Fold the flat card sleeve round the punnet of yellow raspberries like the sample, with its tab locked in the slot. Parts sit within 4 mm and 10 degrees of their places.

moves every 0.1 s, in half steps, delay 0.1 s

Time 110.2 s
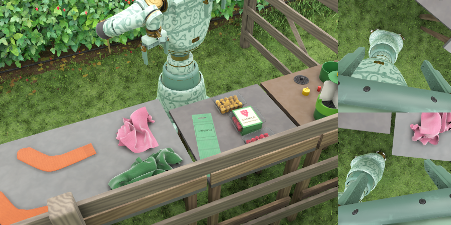C543 R461731591500600500423500436110e403707620 L536712657500600500424500435110e587658709

hold
B501500499
B503499497
R500500500 L500500500 B507499494
B510498490
B513497487
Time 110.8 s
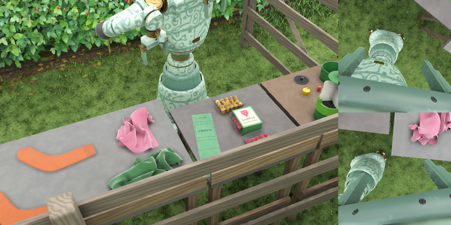C543 R460731590500600499422500437110e403707619 L536712655500600500423500436110e587658706

B517497484
B520497481
B521496479
B523495478
B526495476
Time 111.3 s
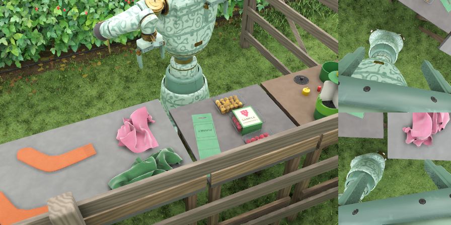C543 R456732583500600500418500443110e400707617 L535712642500600500419500442110e590658692

B527494474
B528494473
B529494472
L499498502 B529494472
B528494473
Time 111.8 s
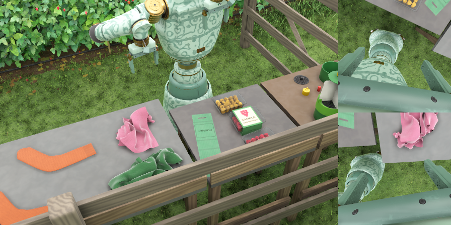C543 R447732572500600500412500452110e395707612 L533712622500600500413500451110e593658663

B528494473
B527495474
B526495475
B524495477
B522496479
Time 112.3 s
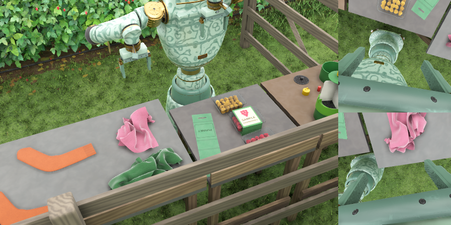C543 R439732564500600500408500460110e392707609 L529712607500600501409500459110e593658644

B519496481
B516497484
B514497487
R501498503 B511498490
B508499493
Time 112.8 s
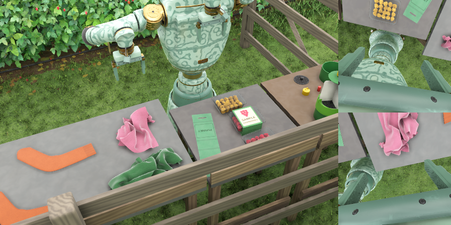C543 R433731560500600500406500466110e388707607 L526712596500600501406500465110e591658628

B504499496
hold
hold
hold
hold
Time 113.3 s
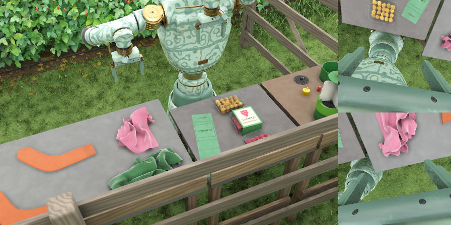C543 R432731559500600500406500467110e388707606 L525712594500600500406500466110e591658625

R531500506500502500500 L510508487497504505460
R564502515500506500500 L521516475494506513460
R595502519500508500500 L534524461491510520460
R613502523500510500500e543488437 L540528453487512523460
R619502525500510500500e551472434 L538530452487512523460
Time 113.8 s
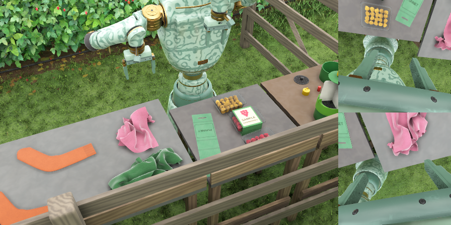C543 R448732562500600500404500472110e392709599 L530716588489599496405488472049e599665623

R618504527500510500500e561468432 L538528452487512523466
R618504527500512500500e568468432 L538528452487512523500
R619504525501512498500e580470434 L540530453489512523500
R619506525499510497500e590480436 L540528453489512523500
R620506528499510497500e602488440 L538528452487512523500
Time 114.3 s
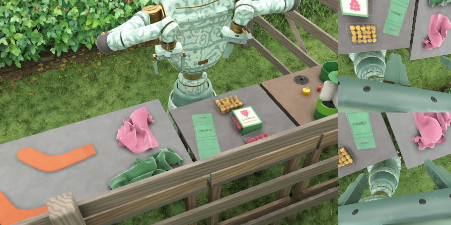C543 R483734569499600499401499483110e416699576 L542725572464592487408462487000e619689624

R620506528501510498500e610492446 L538528452486512524500
R616506526502510496500 L538526454487510523500
R598506522502508496500 L531522462489508519500
R572502516499506497500 L522514473491508514500
R540500510499504497500 L510508487497504507500
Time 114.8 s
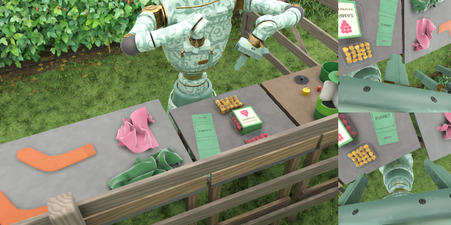C543 R509736575499600500400499491110e439697567 L551731561446582482416445500000e625703626

R514500504 L502502496
hold
hold
hold
hold
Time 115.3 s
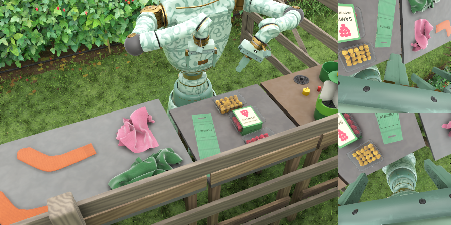C543 R513736576500600500400500492110e444696566 L552732560444581482417444501000e625706626

L499498502
L498498504
hold
hold
L500498500
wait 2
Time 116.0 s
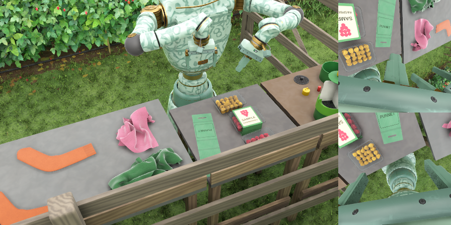C543 R513736576500600500400500492110e444696566 L552731560444581482417444501000e625705626

Re496478505
Re491458509
Re490454511
hold
R498498499
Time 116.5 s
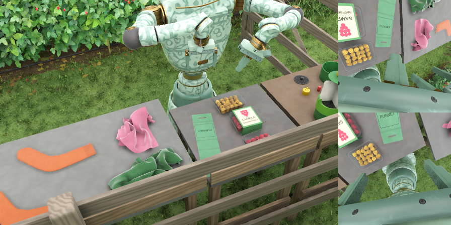C543 R513736576500600500400500492110e442688568 L552731561444581482417444501000e625706626

Re499494502
hold
hold
hold
R500506500e501494503 L500504500
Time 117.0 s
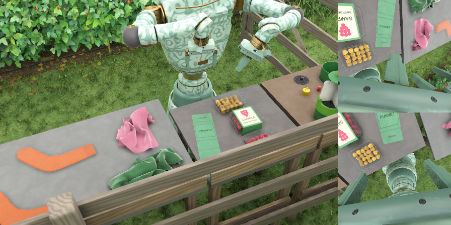C543 R513736575500600500400500492110e442688568 L552731560444581482417444501000e625706626

R500516500e499492502 L500514500e502518496
R500526500e500500500 L500528500e505530494
R500536500502500501500e499512497 L500538500e508540493
R501544498e500520496 L501544498e509546491
R500552500e502528492 L500552500e511552492
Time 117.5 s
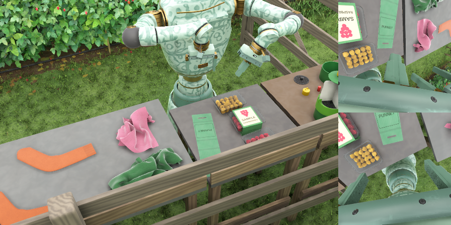C543 R513743575500600501400500492110e442688568 L552739560444581482417444501000e626712625

R499550502e502530492 L500550500e511550492
R500542500e502528492 L500542500e509544491
R500536500e502528492 L499536502502500501500e509538491
R498536499e502528492 L499536502e509538491
R497536501e502528492 L499538502e509540491
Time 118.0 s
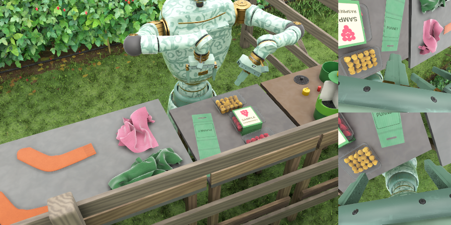C543 R513756575500600501400500492110e442696566 L552752560444581482418443501000e629725623

R499536502e502528492 L500536500e509538491
R499534502e502526492 L500534500e509536491
R500532500e502526492 L499532502e509536491
R500532500e504526491 L499532502e510536489
R499538502e504530491 L500538500e511540490
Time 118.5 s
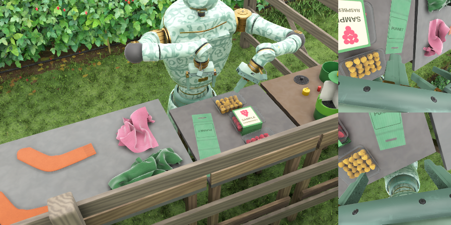C543 R513766575500600501400500492110e443704563 L552762560444581482418443501000e631735620

R499540502e503532488 L499540502e511542490
R499536502e502528490 L499536502e511538490
R499534502e504526491 L499534502e511536490
R499536502e504528491 L499536502e511538490
R499536502e504526491 L499534502e511536490
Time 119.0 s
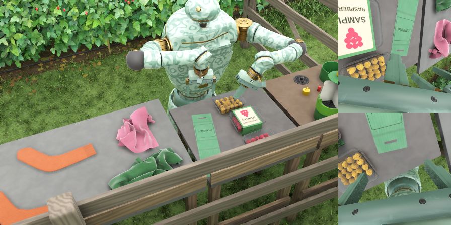C543 R513778575500600501400500492110e444713560 L552774560444581482418443501000e635748617

R499532502e503522495 L498530504e511532490
R498522504e502518496 L498522504498502499500e510528487
R498510504498500499500e501506503 L498510504e508516493
Re500496504
hold
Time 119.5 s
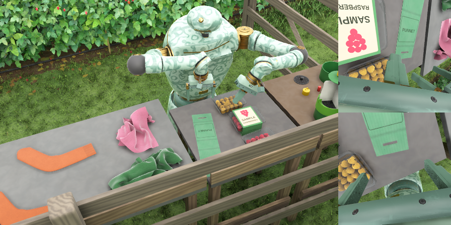C543 R513783575500600500400500492110e444716560 L552778560444581482417444502000e637753614

hold
hold
hold
R503514499500500500496 L486506491509500500500
R504530495 L471514477519500498500
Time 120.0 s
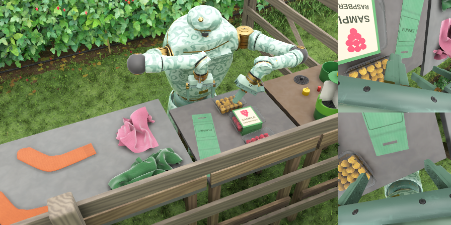C543 R513784575500600500400500492107e444717559 L551779560444582484417444500000e635753613

R503544493 L457524464529502496500
R504548495500502500500 L449526458535502497500
R503548499 L446526455537502497500
R500546500 L446528455537502496500
R500544500 L445528454537502496500
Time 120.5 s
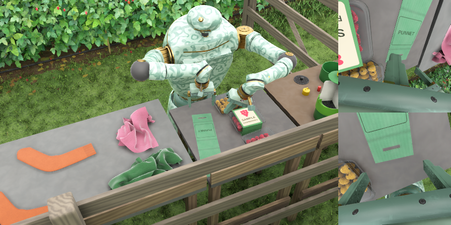C543 R514796574500600500400500493106e447722556 L539785549447584510416448486000e619752599

R499544502 L445528456535502497500e371522450
R499542502 L449540463529502496500e367542463
R499538502 L454558471523500498500e369546478
R499528502 L463566485513500500500e406546493
R501518503 L477568498e452546499
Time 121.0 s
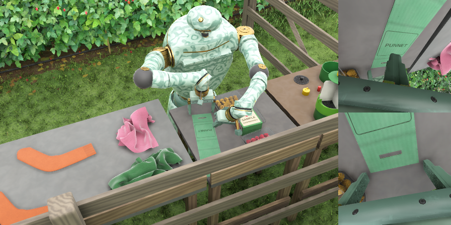C543 R514808574500600500400500493106e450731552 L524799539449579535414456474000e579761587

R502512501 L491552500e486534502
R502510501 L498532499e495516502
R499506502 L500516500e500508500
L500506500
R499506502
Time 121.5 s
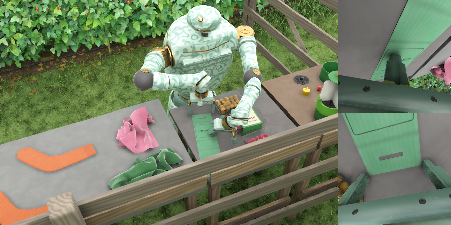C543 R514809574501600500400501493106e450732551 L523807539449579535414456474000e577765588

hold
R499506502499498502496
L500504500
R500504500501500503496 L500506500
R498498499499500502500
R497490496496498503496
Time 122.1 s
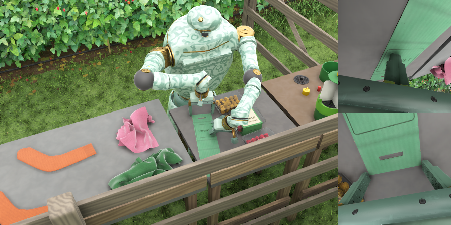C543 R514809574500600500400501493100e450732551 L523807539449579535414456474000e577765588

R499478493493498501500
R501472489491500500496
R501470485491500500500
R502472481489500499496
R504474473487500498500
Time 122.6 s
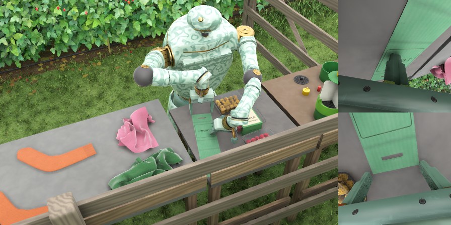C543 R514803571500600493400500492089e449726554 L523807539449579535414456474000e577765588

R503474466487500498496
R502478459487500500500
R502484454485500499495
R503492451485500499500
R503500451487500498500
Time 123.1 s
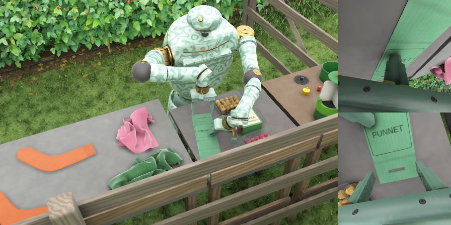C543 R515798562501598481400500493080e448723555 L523807539449579535414456474000e577765588

R504510453487500498500
R504518455485500499500
R503526461485500499500
R502532468487500498500
R502534477487500498500e506530487
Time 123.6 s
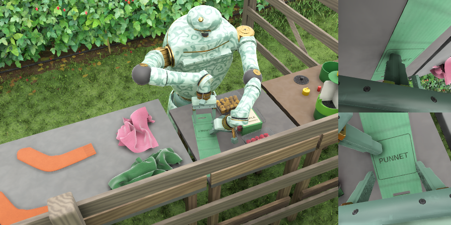C543 R516803548502595468400499493080e449728553 L523807539449579535414456474000e577765588

R502528487490498498500
R498516499494496499500 L498506504499496497500
R494504504498492499500 L497506507499492497500
R494500508500490500500 L494506513500490500500
R491498509500490500500 L493506514500490500500
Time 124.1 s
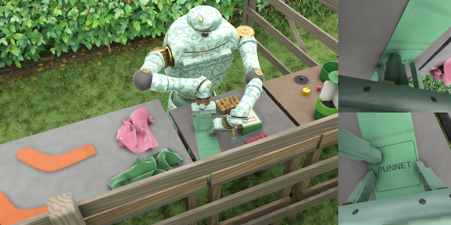C543 R515808546504593463401500489080e447732552 L523807539448579532415456471000e582767588

R492498507500490500500 L493506514500490500500
R494500508500492500500 L493506514502490501500
R494500508500492500500 L493506514502490501500
R494498508500492500500 L493506514502492501500
R495498506500494500500
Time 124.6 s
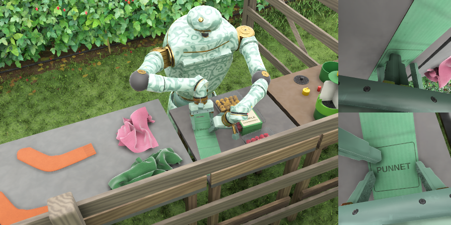C543 R514808548507593463402500481080e444733552 L522807542445579527418456463000e589770589

L497506507503498499500
hold
R500500500
R500498504502500501530
R497492521508504502500
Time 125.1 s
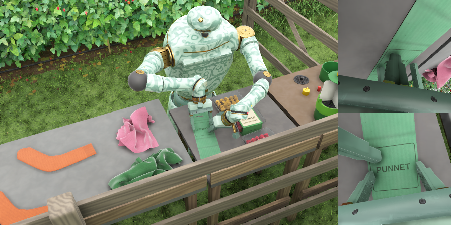C543 R513807549508593463402500478080e443734552 L521807543445579526419456461000e590770589

R495484544516508503500
R493480565526512506500
R491480580532512507500
R489488588533508505500
R490500586533504505500
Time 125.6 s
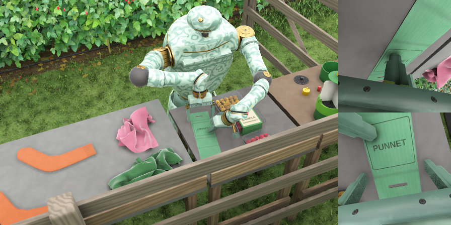C543 R512804562502598480401500486110e445728554 L521807543444579526419456461000e590770589

R493518565527502504500
R495530544517500501500
R496530522
R498524508
R501514503502500501500
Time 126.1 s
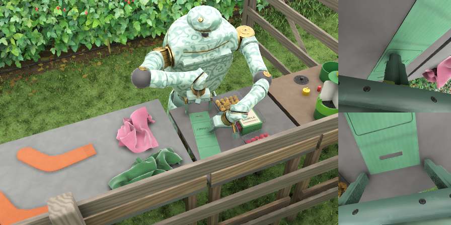C543 R510809577500600499401500487110e448731552 L521807543445579527419456461000e590770589

hold
R500506500
hold
R500506500499500502496
hold
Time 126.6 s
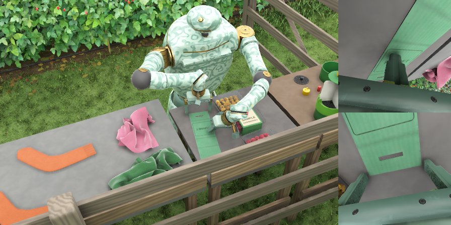C543 R510809577501600500401501487109e447731552 L521807543445579527419456461000e590770589

R498506499499500502496
hold
R498506499499500502496
hold
R498506499499498502496
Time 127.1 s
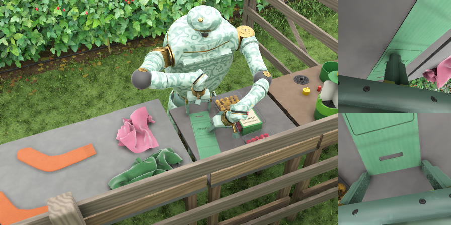C543 R510809577501600500401501488100e447731552 L521807543445579527419456461000e590770589

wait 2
R498498499496500503500
R497490496495500502500
R499478493493500501500
R501470489492500498500
R502470486489500499496
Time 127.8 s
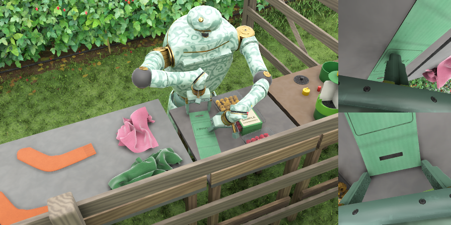C543 R510806576500600496401500487096e447727553 L521807543445579527419456461000e590770589

R501476483489500499500
R502486487494500499496
hold
R500498500500500500496
hold
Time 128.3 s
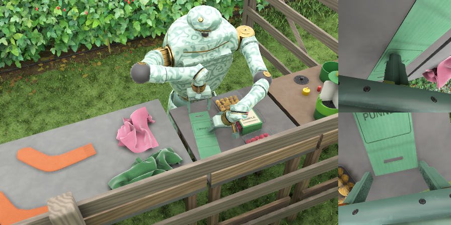C543 R511802574501600491401500487090e447725555 L521807543445579527419456461000e590770589

R500500500500500500496 L500500500500500500500
hold
hold
hold
hold
R498504510504500500529
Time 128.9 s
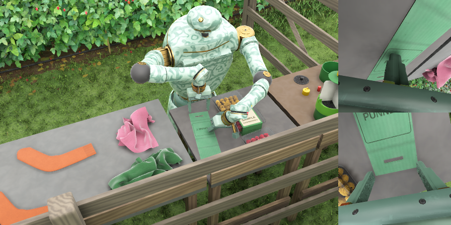C543 R511802573501600491401500487082e447725555 L521807543444579527419456461000e590770589

R496510518512500499500 L499502502
R496516518513500500500 L499504502
R497520516511500501500
R499522511506500501500
R500522504 L499506502
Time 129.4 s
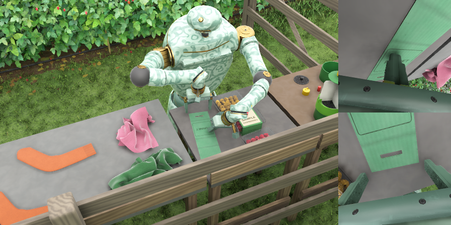C543 R510807577501600500401501487110e446729553 L521807543444579527419456461000e590770589

R499520502
R499516502
R500508500
hold
hold
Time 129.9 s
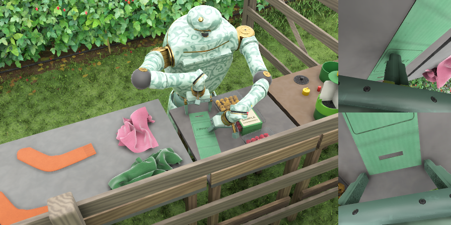C543 R510809578501600500401501487110e447731552 L521807543444579526419456461000e590770589

R498506499500500500496
hold
R500506500500500500496
hold
R500506500500500500496
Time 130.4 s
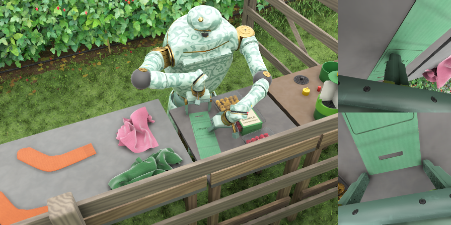C543 R510809578501600501401501487105e447731552 L521807543444579526419456461000e590770589

hold
R498506499498500499496
hold
R498506499500500500496
hold
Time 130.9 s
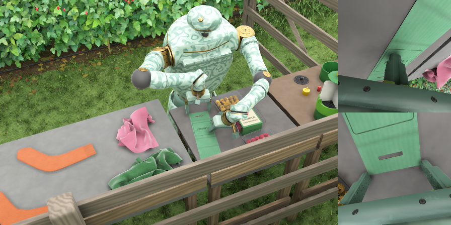C543 R510809578501600500401501487100e447731552 L521807543444579526419456461000e590770589

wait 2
R500502500
R499498502
R499496502498500499500
R500492500
R500490500497500501500
R499488497496500500500
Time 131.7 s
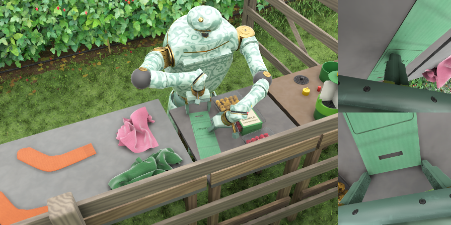C543 R510809578501600499401501487099e447730552 L521807543444579527419456461000e590770589

R500488496
R500488496496500498500
hold
hold
R501498498
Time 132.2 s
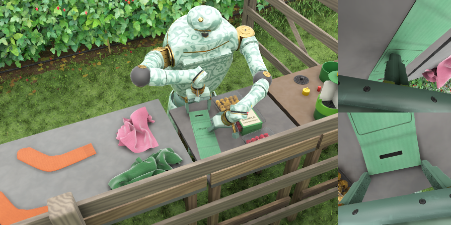C543 R510806577501600497401501487100e446728553 L521807543444579527419456461000e590770589

hold
hold
R501492494496500500500
R502482487492500498500
R501480483492500498500
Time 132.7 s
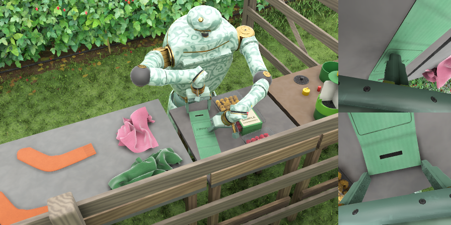C543 R510805577501600496401501487100e447727554 L521807543444579527419456461000e590770589

R502482481491500500500
R502482477489500499500
R504482473487500498500
R505482467487500498500
R506484463486500498500
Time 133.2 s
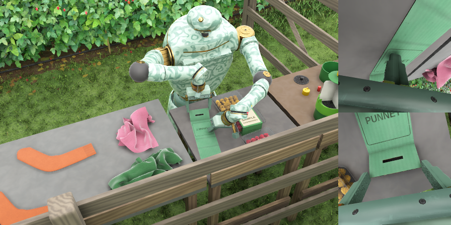C543 R511799571502599486401500487100e445722556 L521807543444579526419456461000e590770589

R506490459486500496500
R506494454486500496500
R507502452486500498500
R506510454486500498500
R505518456486502498500
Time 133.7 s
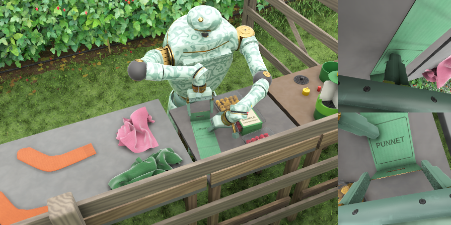C543 R512797561504597476401501487100e444723556 L521807543444579526419456461000e590770589

R505524461486502498500
R504528469487500498500
R502532477487498498500
R501532483490498498500
R501530489492498498500
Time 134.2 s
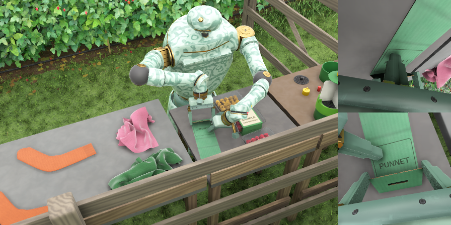C543 R513803551505593463401500487100e446727554 L521807543444579527419456461000e590770589

R500518496495496497500 L501504503
R497506501498492499500
R496500503500490500500 L500504504
R496502503500492500500 L502506505
R496502503500492500500 L502506505
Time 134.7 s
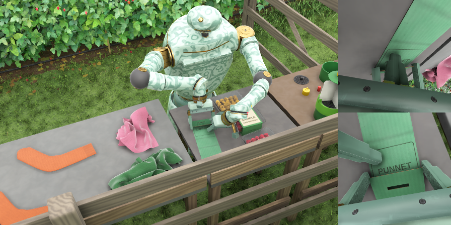C543 R513807549508591460402501482100e445731553 L521807543444579527419456461000e591771590

R497500501502492501500 L502506505
R497500501502494501500
hold
hold
R499500502500498500511
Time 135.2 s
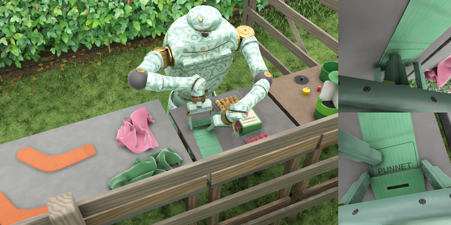C543 R513807549509591461402501478099e443732553 L521807544444578526419456461000e591771590

hold
R500500500
hold
R500492500 L503496504
R500478500 L505478503
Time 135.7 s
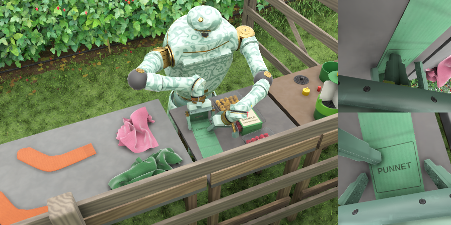C543 R513808549510591461403501477110e443732553 L521807544444578527419456461000e591771590

R500464500 L507454503
R499454502 L509436504
R501448503 L513430506
R502446501 L517430506498500499500
R499446502 L531440519496498498500
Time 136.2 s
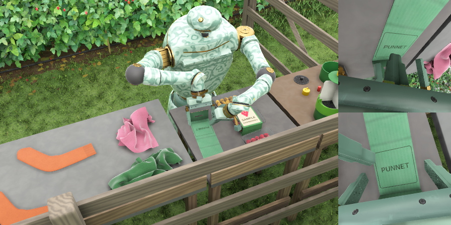C543 R513796549510591461403501477110e440724557 L524793545445579526419456461000e595761589

R498448504 L554458539492498494500
R498450513506498496500 L572474554489498490500
R495454524512496493500 L577482561487498490500
R491464533517492488500 L577488561487498490500
R491476538519490487500 L577490561487496490500
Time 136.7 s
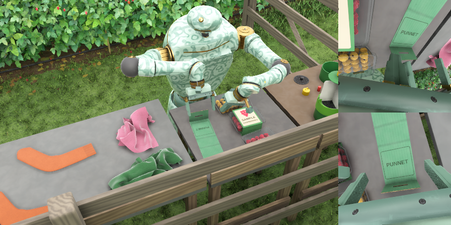C543 R512784552514593465403505476110e435720561 L538784555449584518417458463000e614758596

R494486541519490487500 L579488562489496490500
R504490544519490487500 L579488562489498490500e574492564
R518496546519492487500 L578490564488498488500e568492568
R536504550519492487500 L576492567486498487500e565490573
R549510550519490489500 L568498572483496485500
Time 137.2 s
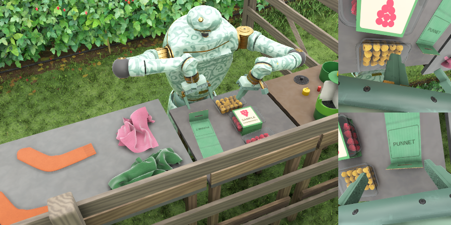C543 R513780563528595484408522469110e426724564 L560781572457590505415462465000e636755613

R556512545515492492500 L555506579481496484500
R549510537510496494500 L537508575485496486500
R534508525504498495500 L524508560489498490500
R517504510 L511506536495500496500
R505500504 L504504515
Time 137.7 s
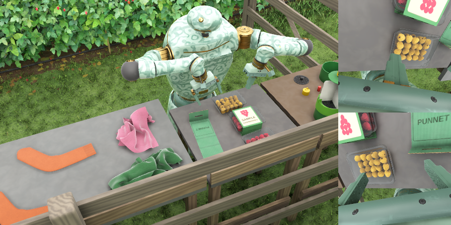C543 R525782574535593496411532467110e437724558 L573782591469594489411467467000e649753633

L500502504
hold
hold
R502518501501500498460 L497516501
R505536503502500496460 L496534500499500502500
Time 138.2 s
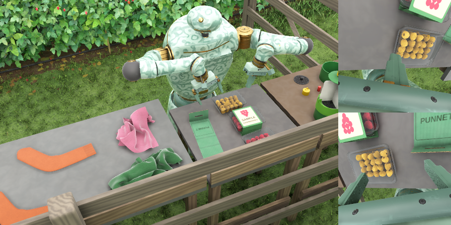C543 R526783574536593496412533467110e438724558 L574783593469594489411467467000e650753635

R505542503502500496460 L496542498498500504500
R505542504502500496460 L496540498497500505500
R505540504500500496460 L497540501
R505540503500500496466 L496540500498500504500
R507540503502500496500 L494538499497500505500
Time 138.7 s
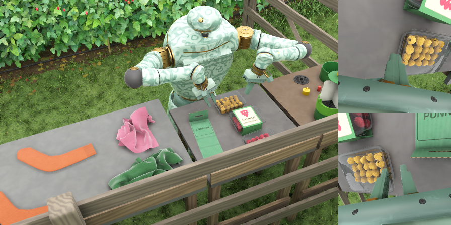C543 R528795575539592498413537468009e439731554 L573795592466593488412464468000e650761637

R509536504503500495500 L492534498497500505500
R511530505502500492500 L490530498497500507500e496536509
R512524508502500492500 L486524496497500507500
R513514506 L486516496
R513504506501500498500 L486504496499500502500
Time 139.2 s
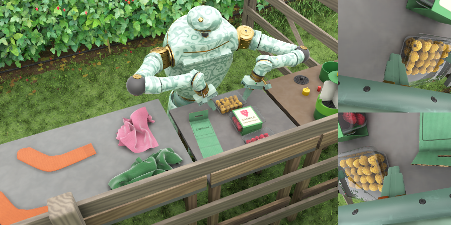C543 R531804576544590500415542468000e441740551 L569804591461591486415458469000e649771638

R507484503 L492484498
R502466501 L497466501
R500450500 L499450502
R500440500 L498440499
R495434497500502500500 L494436495
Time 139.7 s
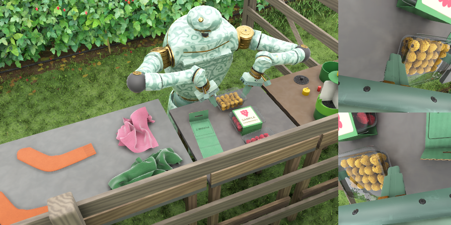C543 R532794576545589500415542469000e441733553 L569794590460591485415458469000e649764636

R485436489 L485438486500502500500
R463456467500504500500 L463456462500504500500
R442478446500506500500 L441478439500506500500
R429494435500508500500 L429492426500508500500
R425498433500508500500 L427498425499508502500e432506415
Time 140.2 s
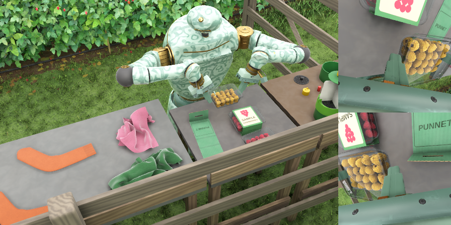C543 R520784566545589497414542472000e425733560 L557784578460591488413458472000e640757618

R424500435500508500500 L429500426499508502500e429510422
R425502433500508500500 L428500424497508501500e423506428
R425502433500508500500 L428500424497508501500e422504436
R426500436501508503500 L431500427497506501500e420502444
R440500449501506503500 L443500442497504501500
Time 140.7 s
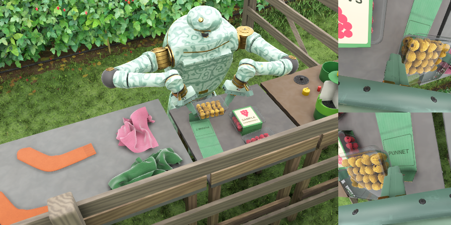C543 R500784548545589495412543479000e408742571 L538784558459591491412458479000e619758599

R459500465 L462500460
R480500482 L480500482
L494500495500500500500
hold
hold
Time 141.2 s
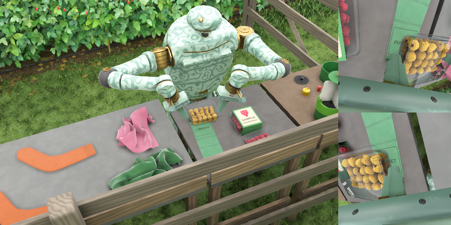C543 R495784543544590494412542480000e405744574 L532784552459591491411458480000e612758595

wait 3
R501498503
hold
hold
R499514506500502500500 L501514503500502500500
R498532508 L500532504
R499546506498502499500 L500546504499502502500
R499554506 L500554504
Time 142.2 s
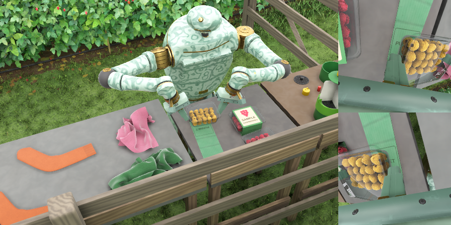C543 R495788543544590494411542481000e405745574 L533788552459591491411458480000e613761595

R499552506500502500500 L498554504500502500500
R500548504 L499548502
R499534502 L499534502
R499518502 L501520503e500522504
R491504500 L507506503498500499500
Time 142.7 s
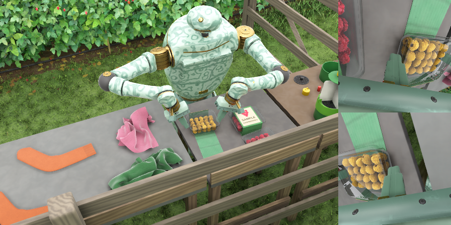C543 R495802544544590493411542482000e404750574 L533802553458591492411458482000e613771597

R484492497 L514496504
R480474495 L515478505
R480456495 L515464505
R486444487 L514456504501500503500
R499442473499500502500 L510458502498500508500
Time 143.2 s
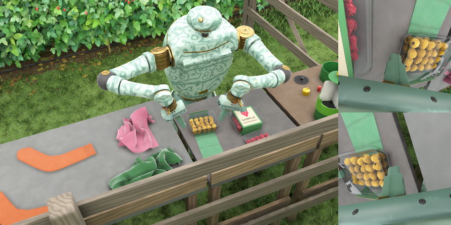C543 R491797543544590493411542482000e402750577 L536799553459591491411458482000e616769598

R529462452495498511500e547464452 L494472499496498518500
R556486434492498521500e580454425 L479484497494498526500
R567498424491498524500e597456422 L475492492494498531500
R568502422488498525500 L472492493493498532500
R568504422488500525500 L469492494492498531500
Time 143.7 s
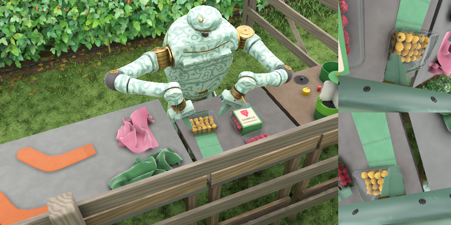C543 R502789526530595489406527478000e423739560 L532792552440579487423439483000e619776602

R567508424492500523500 L474492494493498530500
R562514421499500521500 L484494497495500520500
R557520418504500520500
R555522418505502518500
R550522422506502516500
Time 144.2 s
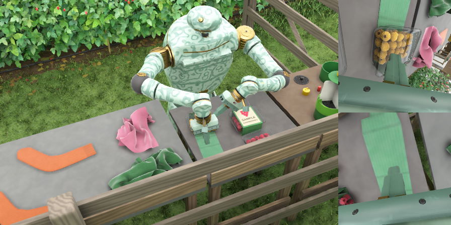C543 R517792506512599488403509477000e450737550 L528790551428567483435426485000e618783604

R540518435503502512500
R527512453501500507500
R513504473
R502502490
hold
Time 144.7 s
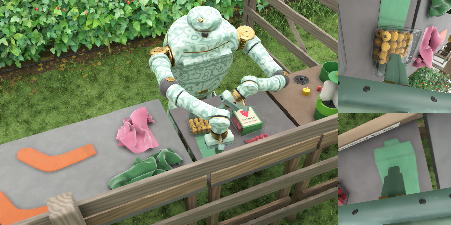C543 R526796491502600492402500478000e477743549 L528790551428567483435426485000e618783604

hold
R501510498504502502540 L499504502
R499520497508502502540 L499510502
R500524496510500502540 L501512503
R500524496510500502540 L499510502
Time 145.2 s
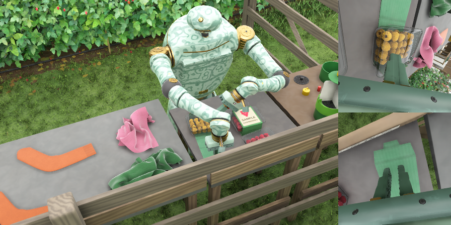C543 R526798490502600495402500479030e480745549 L528792551428567483435426485000e618784604

R500526500506500501540 L500506500
R499526502503500499540 L500504500
R497526501500500500530 L499504502
R500526500 L499504502
R500524500 L499506502
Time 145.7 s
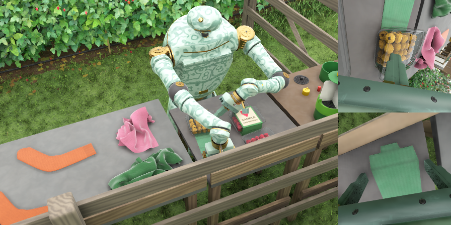C543 R526806489501600500402501479110e487751550 L528794551428567483435426485000e618785605

R500518500500500500500 L499508502
R499508502
hold
hold
hold
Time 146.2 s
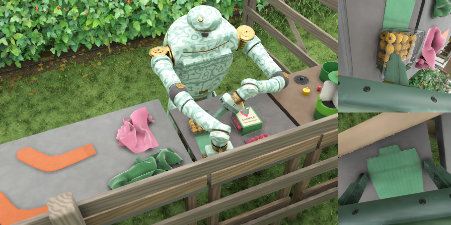C543 R526809489501600500402501479110e487753550 L528794551427567483435426486000e618786605

R499506502500500500496
hold
R500506500502500501496
hold
R502506501500500500496
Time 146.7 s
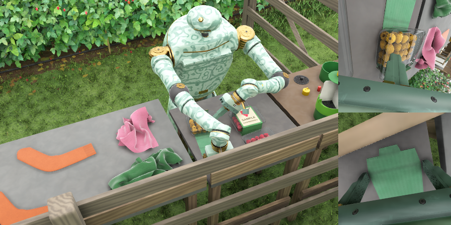C543 R526809489501600500402501479104e487753550 L528794551428567483435426486000e618786605

hold
R499506502500500500496
hold
R499504502
R499502502
R499498502500500500496
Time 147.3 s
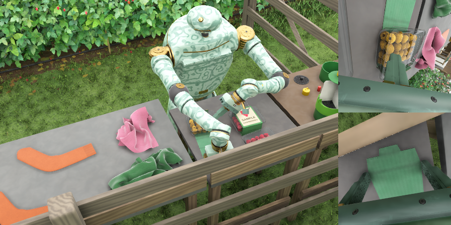C543 R526809489501600500402501479100e487753550 L528794551427567483435426485000e618786605

R499492502
R499486502
R499478502
R498470504
R497462505
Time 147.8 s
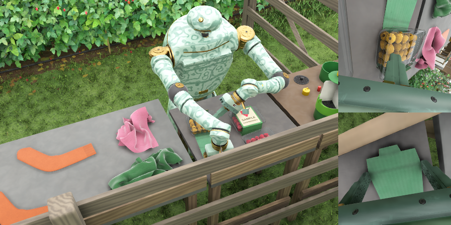C543 R526806489501600500402501479100e486750550 L528794551427567483435426485000e618786605

R498458508
R498456510
R498460510e488470501
R498474508
hold
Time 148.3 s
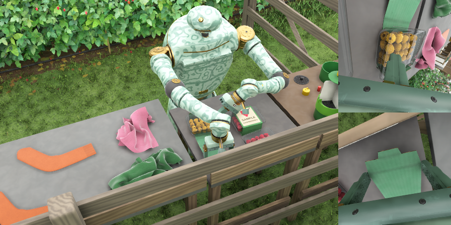C543 R526796491501600500402501479100e483745550 L528795551428567483435426485000e618786605

hold
hold
R498474510500500500504
R494450522
R493434534
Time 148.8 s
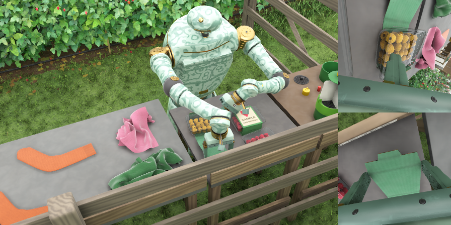C543 R525791493501600500402501479100e481742550 L528795551427567483435426485000e618786605

R490430544
R489432552
R486436558
R484444566501500503500
R484452572
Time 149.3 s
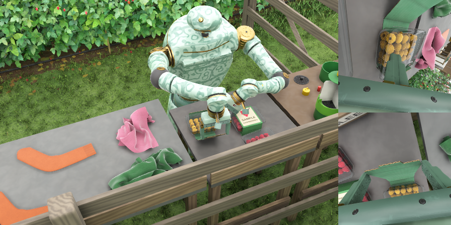C543 R522773508501600499402501479100e465728552 L528794551427567483435426485000e618786605

R482460576
R482468580
R480480584
R482492584
R481502586506500501500
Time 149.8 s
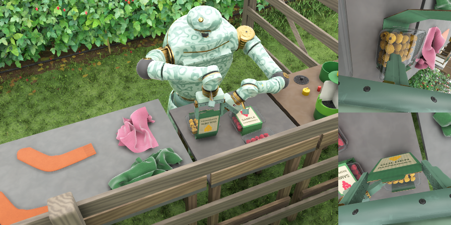C543 R518765528501600499402500479100e454720556 L528794551427567483435426485000e618786605

R481512586
R481524582506500501500
R482534580508498502500
R484542575510498502500
R485552568507500503500
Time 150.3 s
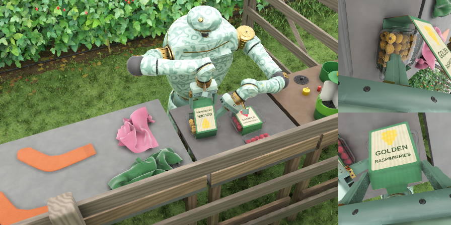C543 R513771550500600504402501479100e443718559 L528794551427567483435426485000e618786605

R487562560508500502500
R489566550510498502500
R492558536510498502500
R496548522507500503500
R498538514505500503500
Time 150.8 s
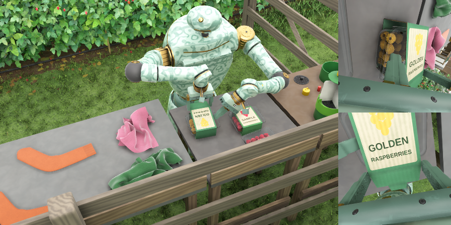C543 R510789563497599512402500479100e441725556 L528794551428567483435426485000e618786605

R498526508
R498512504
R499504502
R500500500502500501500
hold
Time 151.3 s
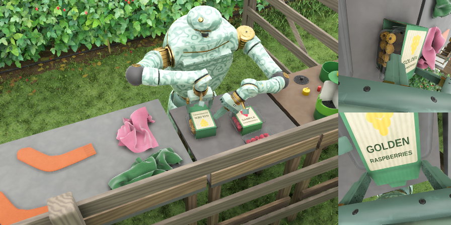C543 R510792564497599513402500479099e441727555 L528794551428567483435426485000e618786605

hold
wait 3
R500500500
hold
hold
R499500502506500501500 L504486502
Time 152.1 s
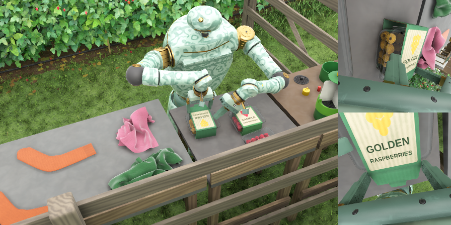C543 R510792564497599514402500479099e441728555 L528794551428567483435426485000e618786605

R500500500514500502500 L510470507499498497500e505486498
R500500500520500505500 L517464521492496489500e517474501
R499498502523500507500 L521468534483496479500
R499498502522500506500 L522474542480494473500
R500500500516500503500 L520480543480494473500
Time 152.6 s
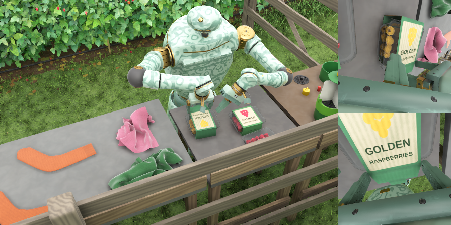C543 R510792564493595531402500479099e444730553 L533787558438574473425434490000e623777606

R500500500508500502500 L520482543478494472500
L520484543479494470500
L514486540481492469500
L505488536481492469500
L492492531483492470500
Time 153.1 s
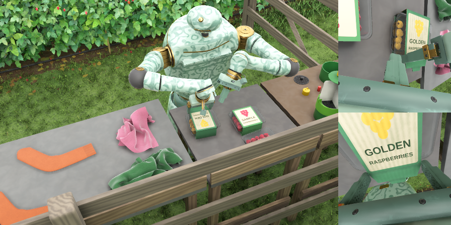C543 R510792564493593535402500479099e444730553 L537783569463581454410456495000e626761604

L479498525486490469500
L465504517489486468500
L454508513490484469500
L447510508490484469500
L444512506490484469500e367426477
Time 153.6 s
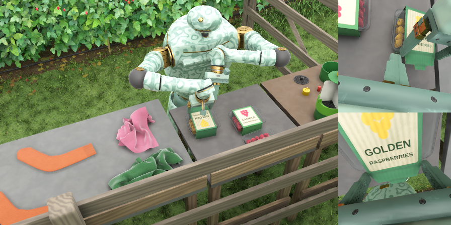C543 R510792564493593535402500479099e444730553 L528784573492582443402481488000e609741595

L431512500489486472500e355444489
L421512494486488478500e359460499
L431508492489492486500e389484505
L448504493494498495500
L471502495
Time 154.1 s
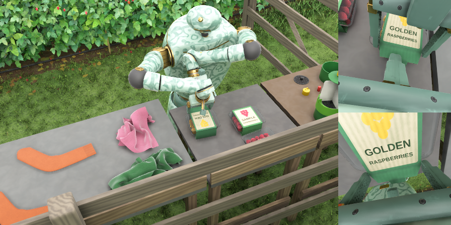C543 R510792564493593535402501479099e444730553 L511788571516574435403501477000e572727592

hold
hold
hold
R499500502500500500490 L502512501
R499502502 L504526500
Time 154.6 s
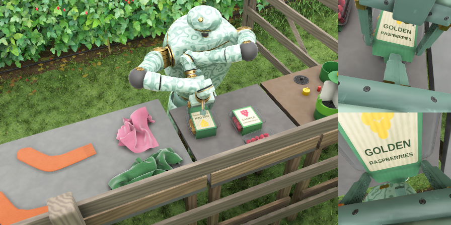C543 R510792564493593535402500479099e444730553 L508788571515574435402500478000e569728592

L504534500
L502538501
L502540501
L501538498e494528493
R500498500 L502534496e499526493
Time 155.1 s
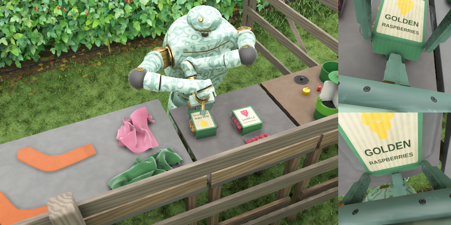C543 R510793564493593535402501479099e444731553 L509799570515574435402500478000e568735590

L503528495e498524495
L501522494e500520496
L501516494e502516496
L503510495e504510497
L503504495e501510498
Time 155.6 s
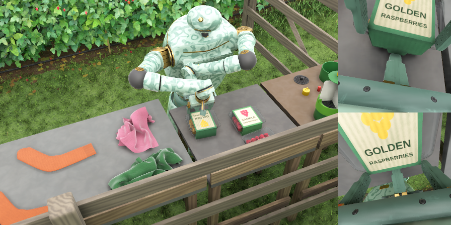C543 R510793564493593535402501479099e444731553 L510805569515574435402500478000e568739589

L502496496
L502490496
L501490498
L499492497
hold
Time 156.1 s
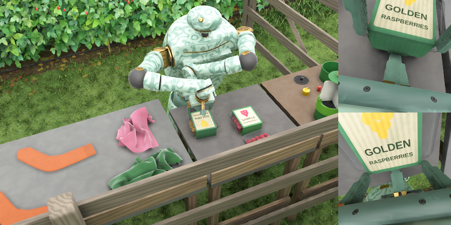C543 R510792564493594535402501479099e444730553 L510804568515575435402500478000e569740589

hold
hold
hold
hold
L498486508
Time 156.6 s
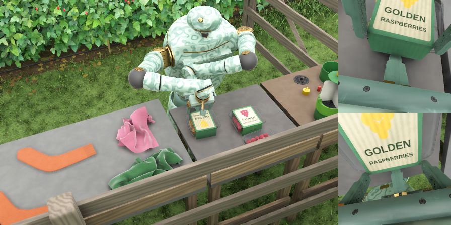C543 R510793564493593535402501479099e444731553 L510804568515575435402500478000e569740589

L498476514
L498474514
L498476508
L499478502
R499500502 L501478498
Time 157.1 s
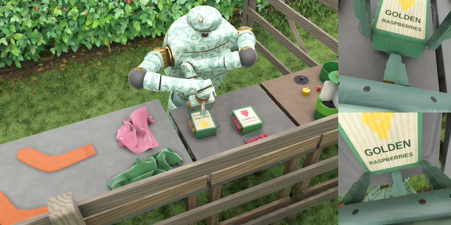C543 R510793563493594535402501479099e444731553 L509799571514575435402500478000e568735590

R498502504501500503500 L503476495
R499500502 L503480495
L502482492
L502484492
hold
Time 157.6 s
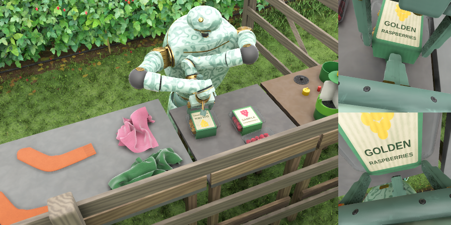C543 R510793564492593535402500479099e444731553 L510793569515575435402500478000e570732591

L500498500
L497512516e492508498
L493522530504500500500
L493512528510500502500
L495494520514500504500
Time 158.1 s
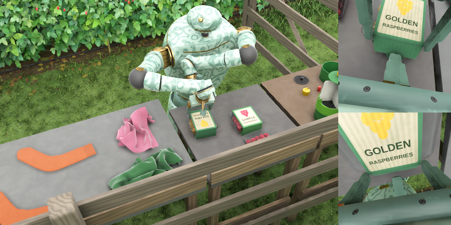C543 R510793564492593535402500479099e444731553 L509796572515576437402500478000e569733591

L497480516514500504500
L497472516511500501500
L498480510506500501500
hold
hold
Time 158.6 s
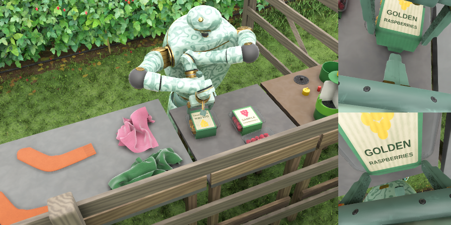C543 R510793564492593535402500479099e444731553 L508791576512582444402500478000e570730591

hold
L501516498
L502534496
L502544496e498534490
L502544496e495536491
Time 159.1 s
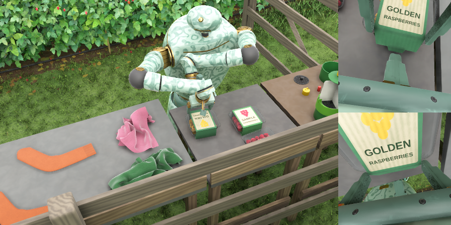C543 R510793564492593535402500479099e444730553 L508798575513582444402500478000e570735590

L501532494498500499500e496526494
L502520492496500498500
L503512488492500498500
L503508484490500498500
L503504484489500499500
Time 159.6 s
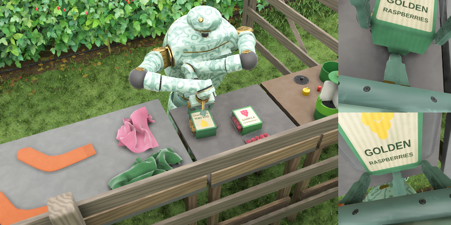C543 R510793564492593535402500479099e444731553 L509803572514579441402500478000e569739589

L504502486489500499500
L503498488492500498500
L502496490495500497500
L501496494496500498500
hold
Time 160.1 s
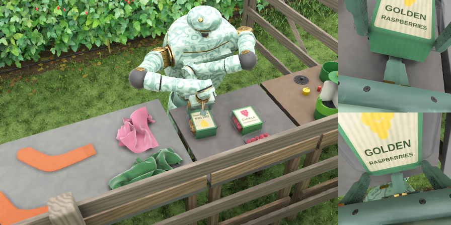C543 R510793564492593535402500479099e444730553 L510804568515574435403500478000e568739589

hold
hold
L500494500
L500490500
L501486503
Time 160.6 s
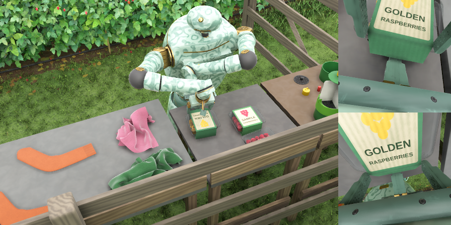C543 R510793564492593535402500479099e444730553 L510803568515574435403500478000e569738589

L500482504
L501478503
L500478500
L500478496
L501480494e509496500
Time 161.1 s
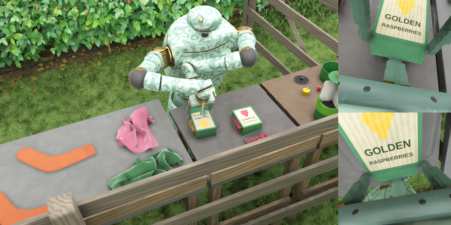C543 R510793563492593535402500479099e444730553 L510798568515574435402500478000e569735590

L502482492e507502499
L502484490
L503490495
L500498500
L497512516502500501500
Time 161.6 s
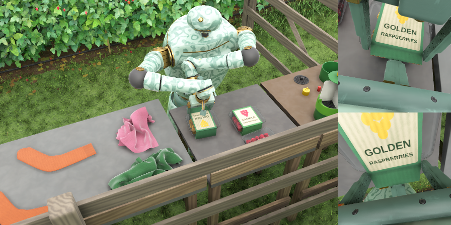C543 R510793564492593535402500479099e444730553 L510795567515574435402500478000e571734590

L493520530504500502500
L493504534508500502500
L493482532513500502500
L494470526514500502500
L496470518512500503500
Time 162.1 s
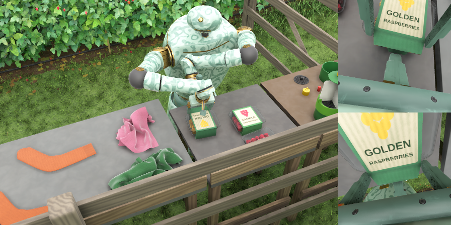C543 R510793564492593535402500479099e444731553 L508794575513580442402500478000e569732591

L498480508
hold
L499498502
hold
L500498500
L502492492496500498500
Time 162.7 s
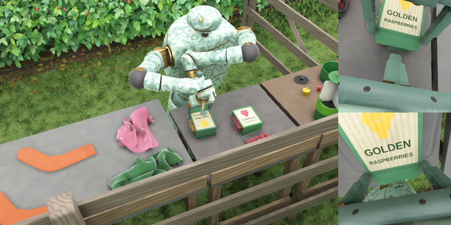C543 R510793564492593535402500479099e444731553 L508791576513582444403500478000e570730591

L504486486490500498500
L504492482486500498500e497498501
L504504482486500498500e495510497
L503520488490500498500
R499500502 L501530494495500497500
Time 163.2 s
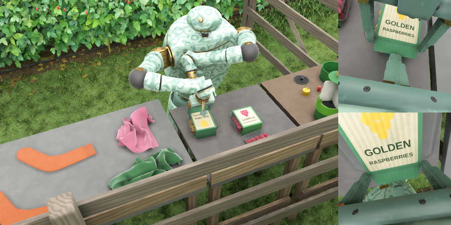C543 R510793564492593535402500479099e444730553 L509791571514575436403500478000e569731591

R499502502 L499536497
R500504504 L501538494
R500504504 L502532492497500501500
R500504504 L502522490496500500500
L504516491496500498500
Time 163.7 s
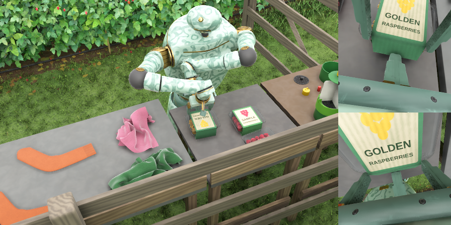C543 R510793564492593535402500479099e444731553 L509799570515574434403500478000e568735590

L504508491496500498500
R500500500 L502504492
L501502494
R499502502 L502502492
R499504502 L502504492
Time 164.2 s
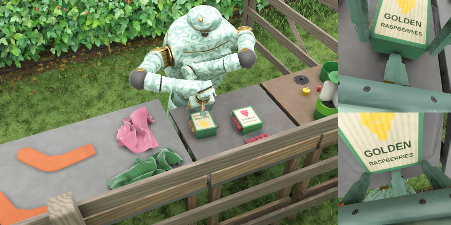C543 R510794564492593535402500479099e444731553 L510802567516572433402501478000e568737590

R499504502 L503506495
R499506502 L503504495
L501502494
R499506502 L501502494
L503500495e504510497
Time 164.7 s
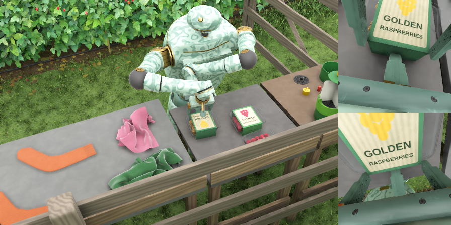C543 R510795564492593535402500479099e444732553 L510803566516572433402500478000e568739589

hold
hold
L500498496
hold
hold
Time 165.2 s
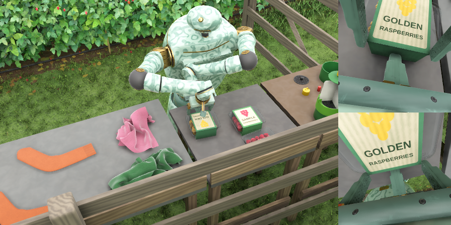C543 R510795564492593535402500479099e444732553 L510803565516572433402501478000e569740589

L498492510502500501500
L496484522504500502500
R499502502 L494480531505500503500
R499498502 L493480530506500501500
L496486518
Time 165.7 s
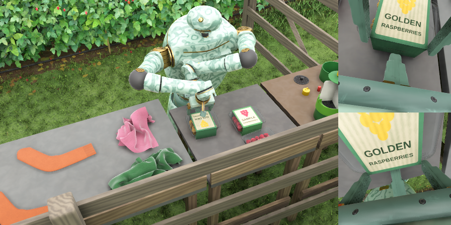C543 R510795564492593535402500479099e444732553 L510801569515574435402500478000e569737590

L499496506
hold
hold
R500500500500500500511 L499498502500500500540
L499498502500500500540
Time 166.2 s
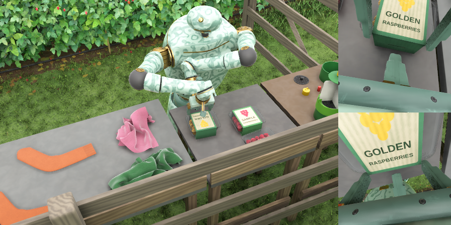C543 R510794564492593535402500479099e444732553 L509799571515575436402500478002e568735590

L499500502500500500540
L500500500500500500540
L500500500500500500540
R501498503 L500498500500500500530
hold
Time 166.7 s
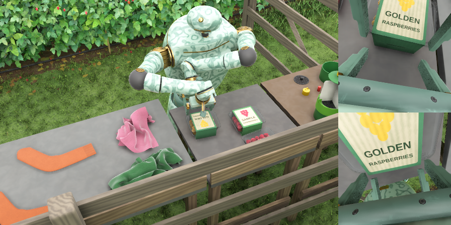C543 R510795564492593535402500479110e444732553 L509799571515575436402500478109e568735590

hold
L501500503e501508498
Le506530492
Le512544488
L500500500e510554489
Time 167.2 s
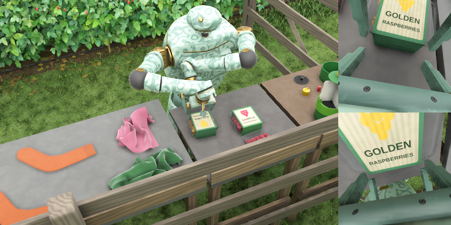C543 R510794564492593535402500479110e445731553 L509799571515575436402500478110e568737590

Le509554491
R499490502 L511492505501500503500e523534493
R499478502 L530480507501504507500e544508496
R500464500498500499500 L546472511502506510500e567496499
R500454500 L556466513506508512500e585500503
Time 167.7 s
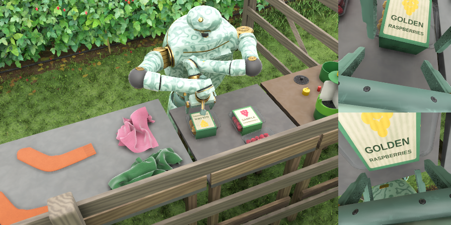C543 R510791564492593535402500479110e444730553 L513796572511577437402497480110e575747587

R499448502492500498500 L561466516509508513500e596508508
R500444504482500496500 L565468517509508513500e597514515
R500448504474500494500 L567468518511508514500e602510524
R500456504471500495500 L565470517511508514500
R498464504476500495500 L555474515509508513500
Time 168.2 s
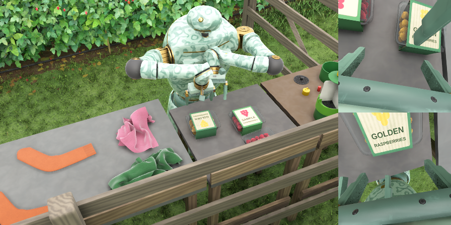C543 R510777564496598520402500479110e441721558 L531787577495582443402485487110e601749591

R499472502482500496500 L541480511506506510500
R499484502490500498500 L523488507505502504500
hold
hold
L498500499500500500500
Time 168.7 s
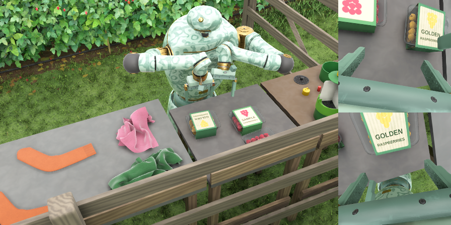C543 R510773565499600509402500479110e439716562 L538784579488584447403479490110e615752597

hold
hold
hold
hold
hold
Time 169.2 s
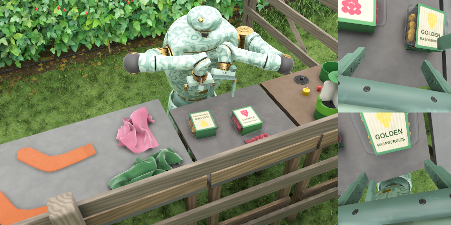C543 R510773565498600509402500479110e439716561 L538784578487584447403479490110e615753597

hold
hold
hold
hold
hold
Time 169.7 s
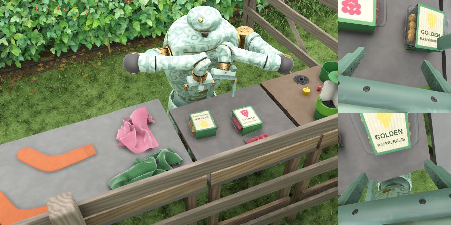C543 R510773565498600509402500479110e439716561 L538784578487584447403479490110e615753597

done
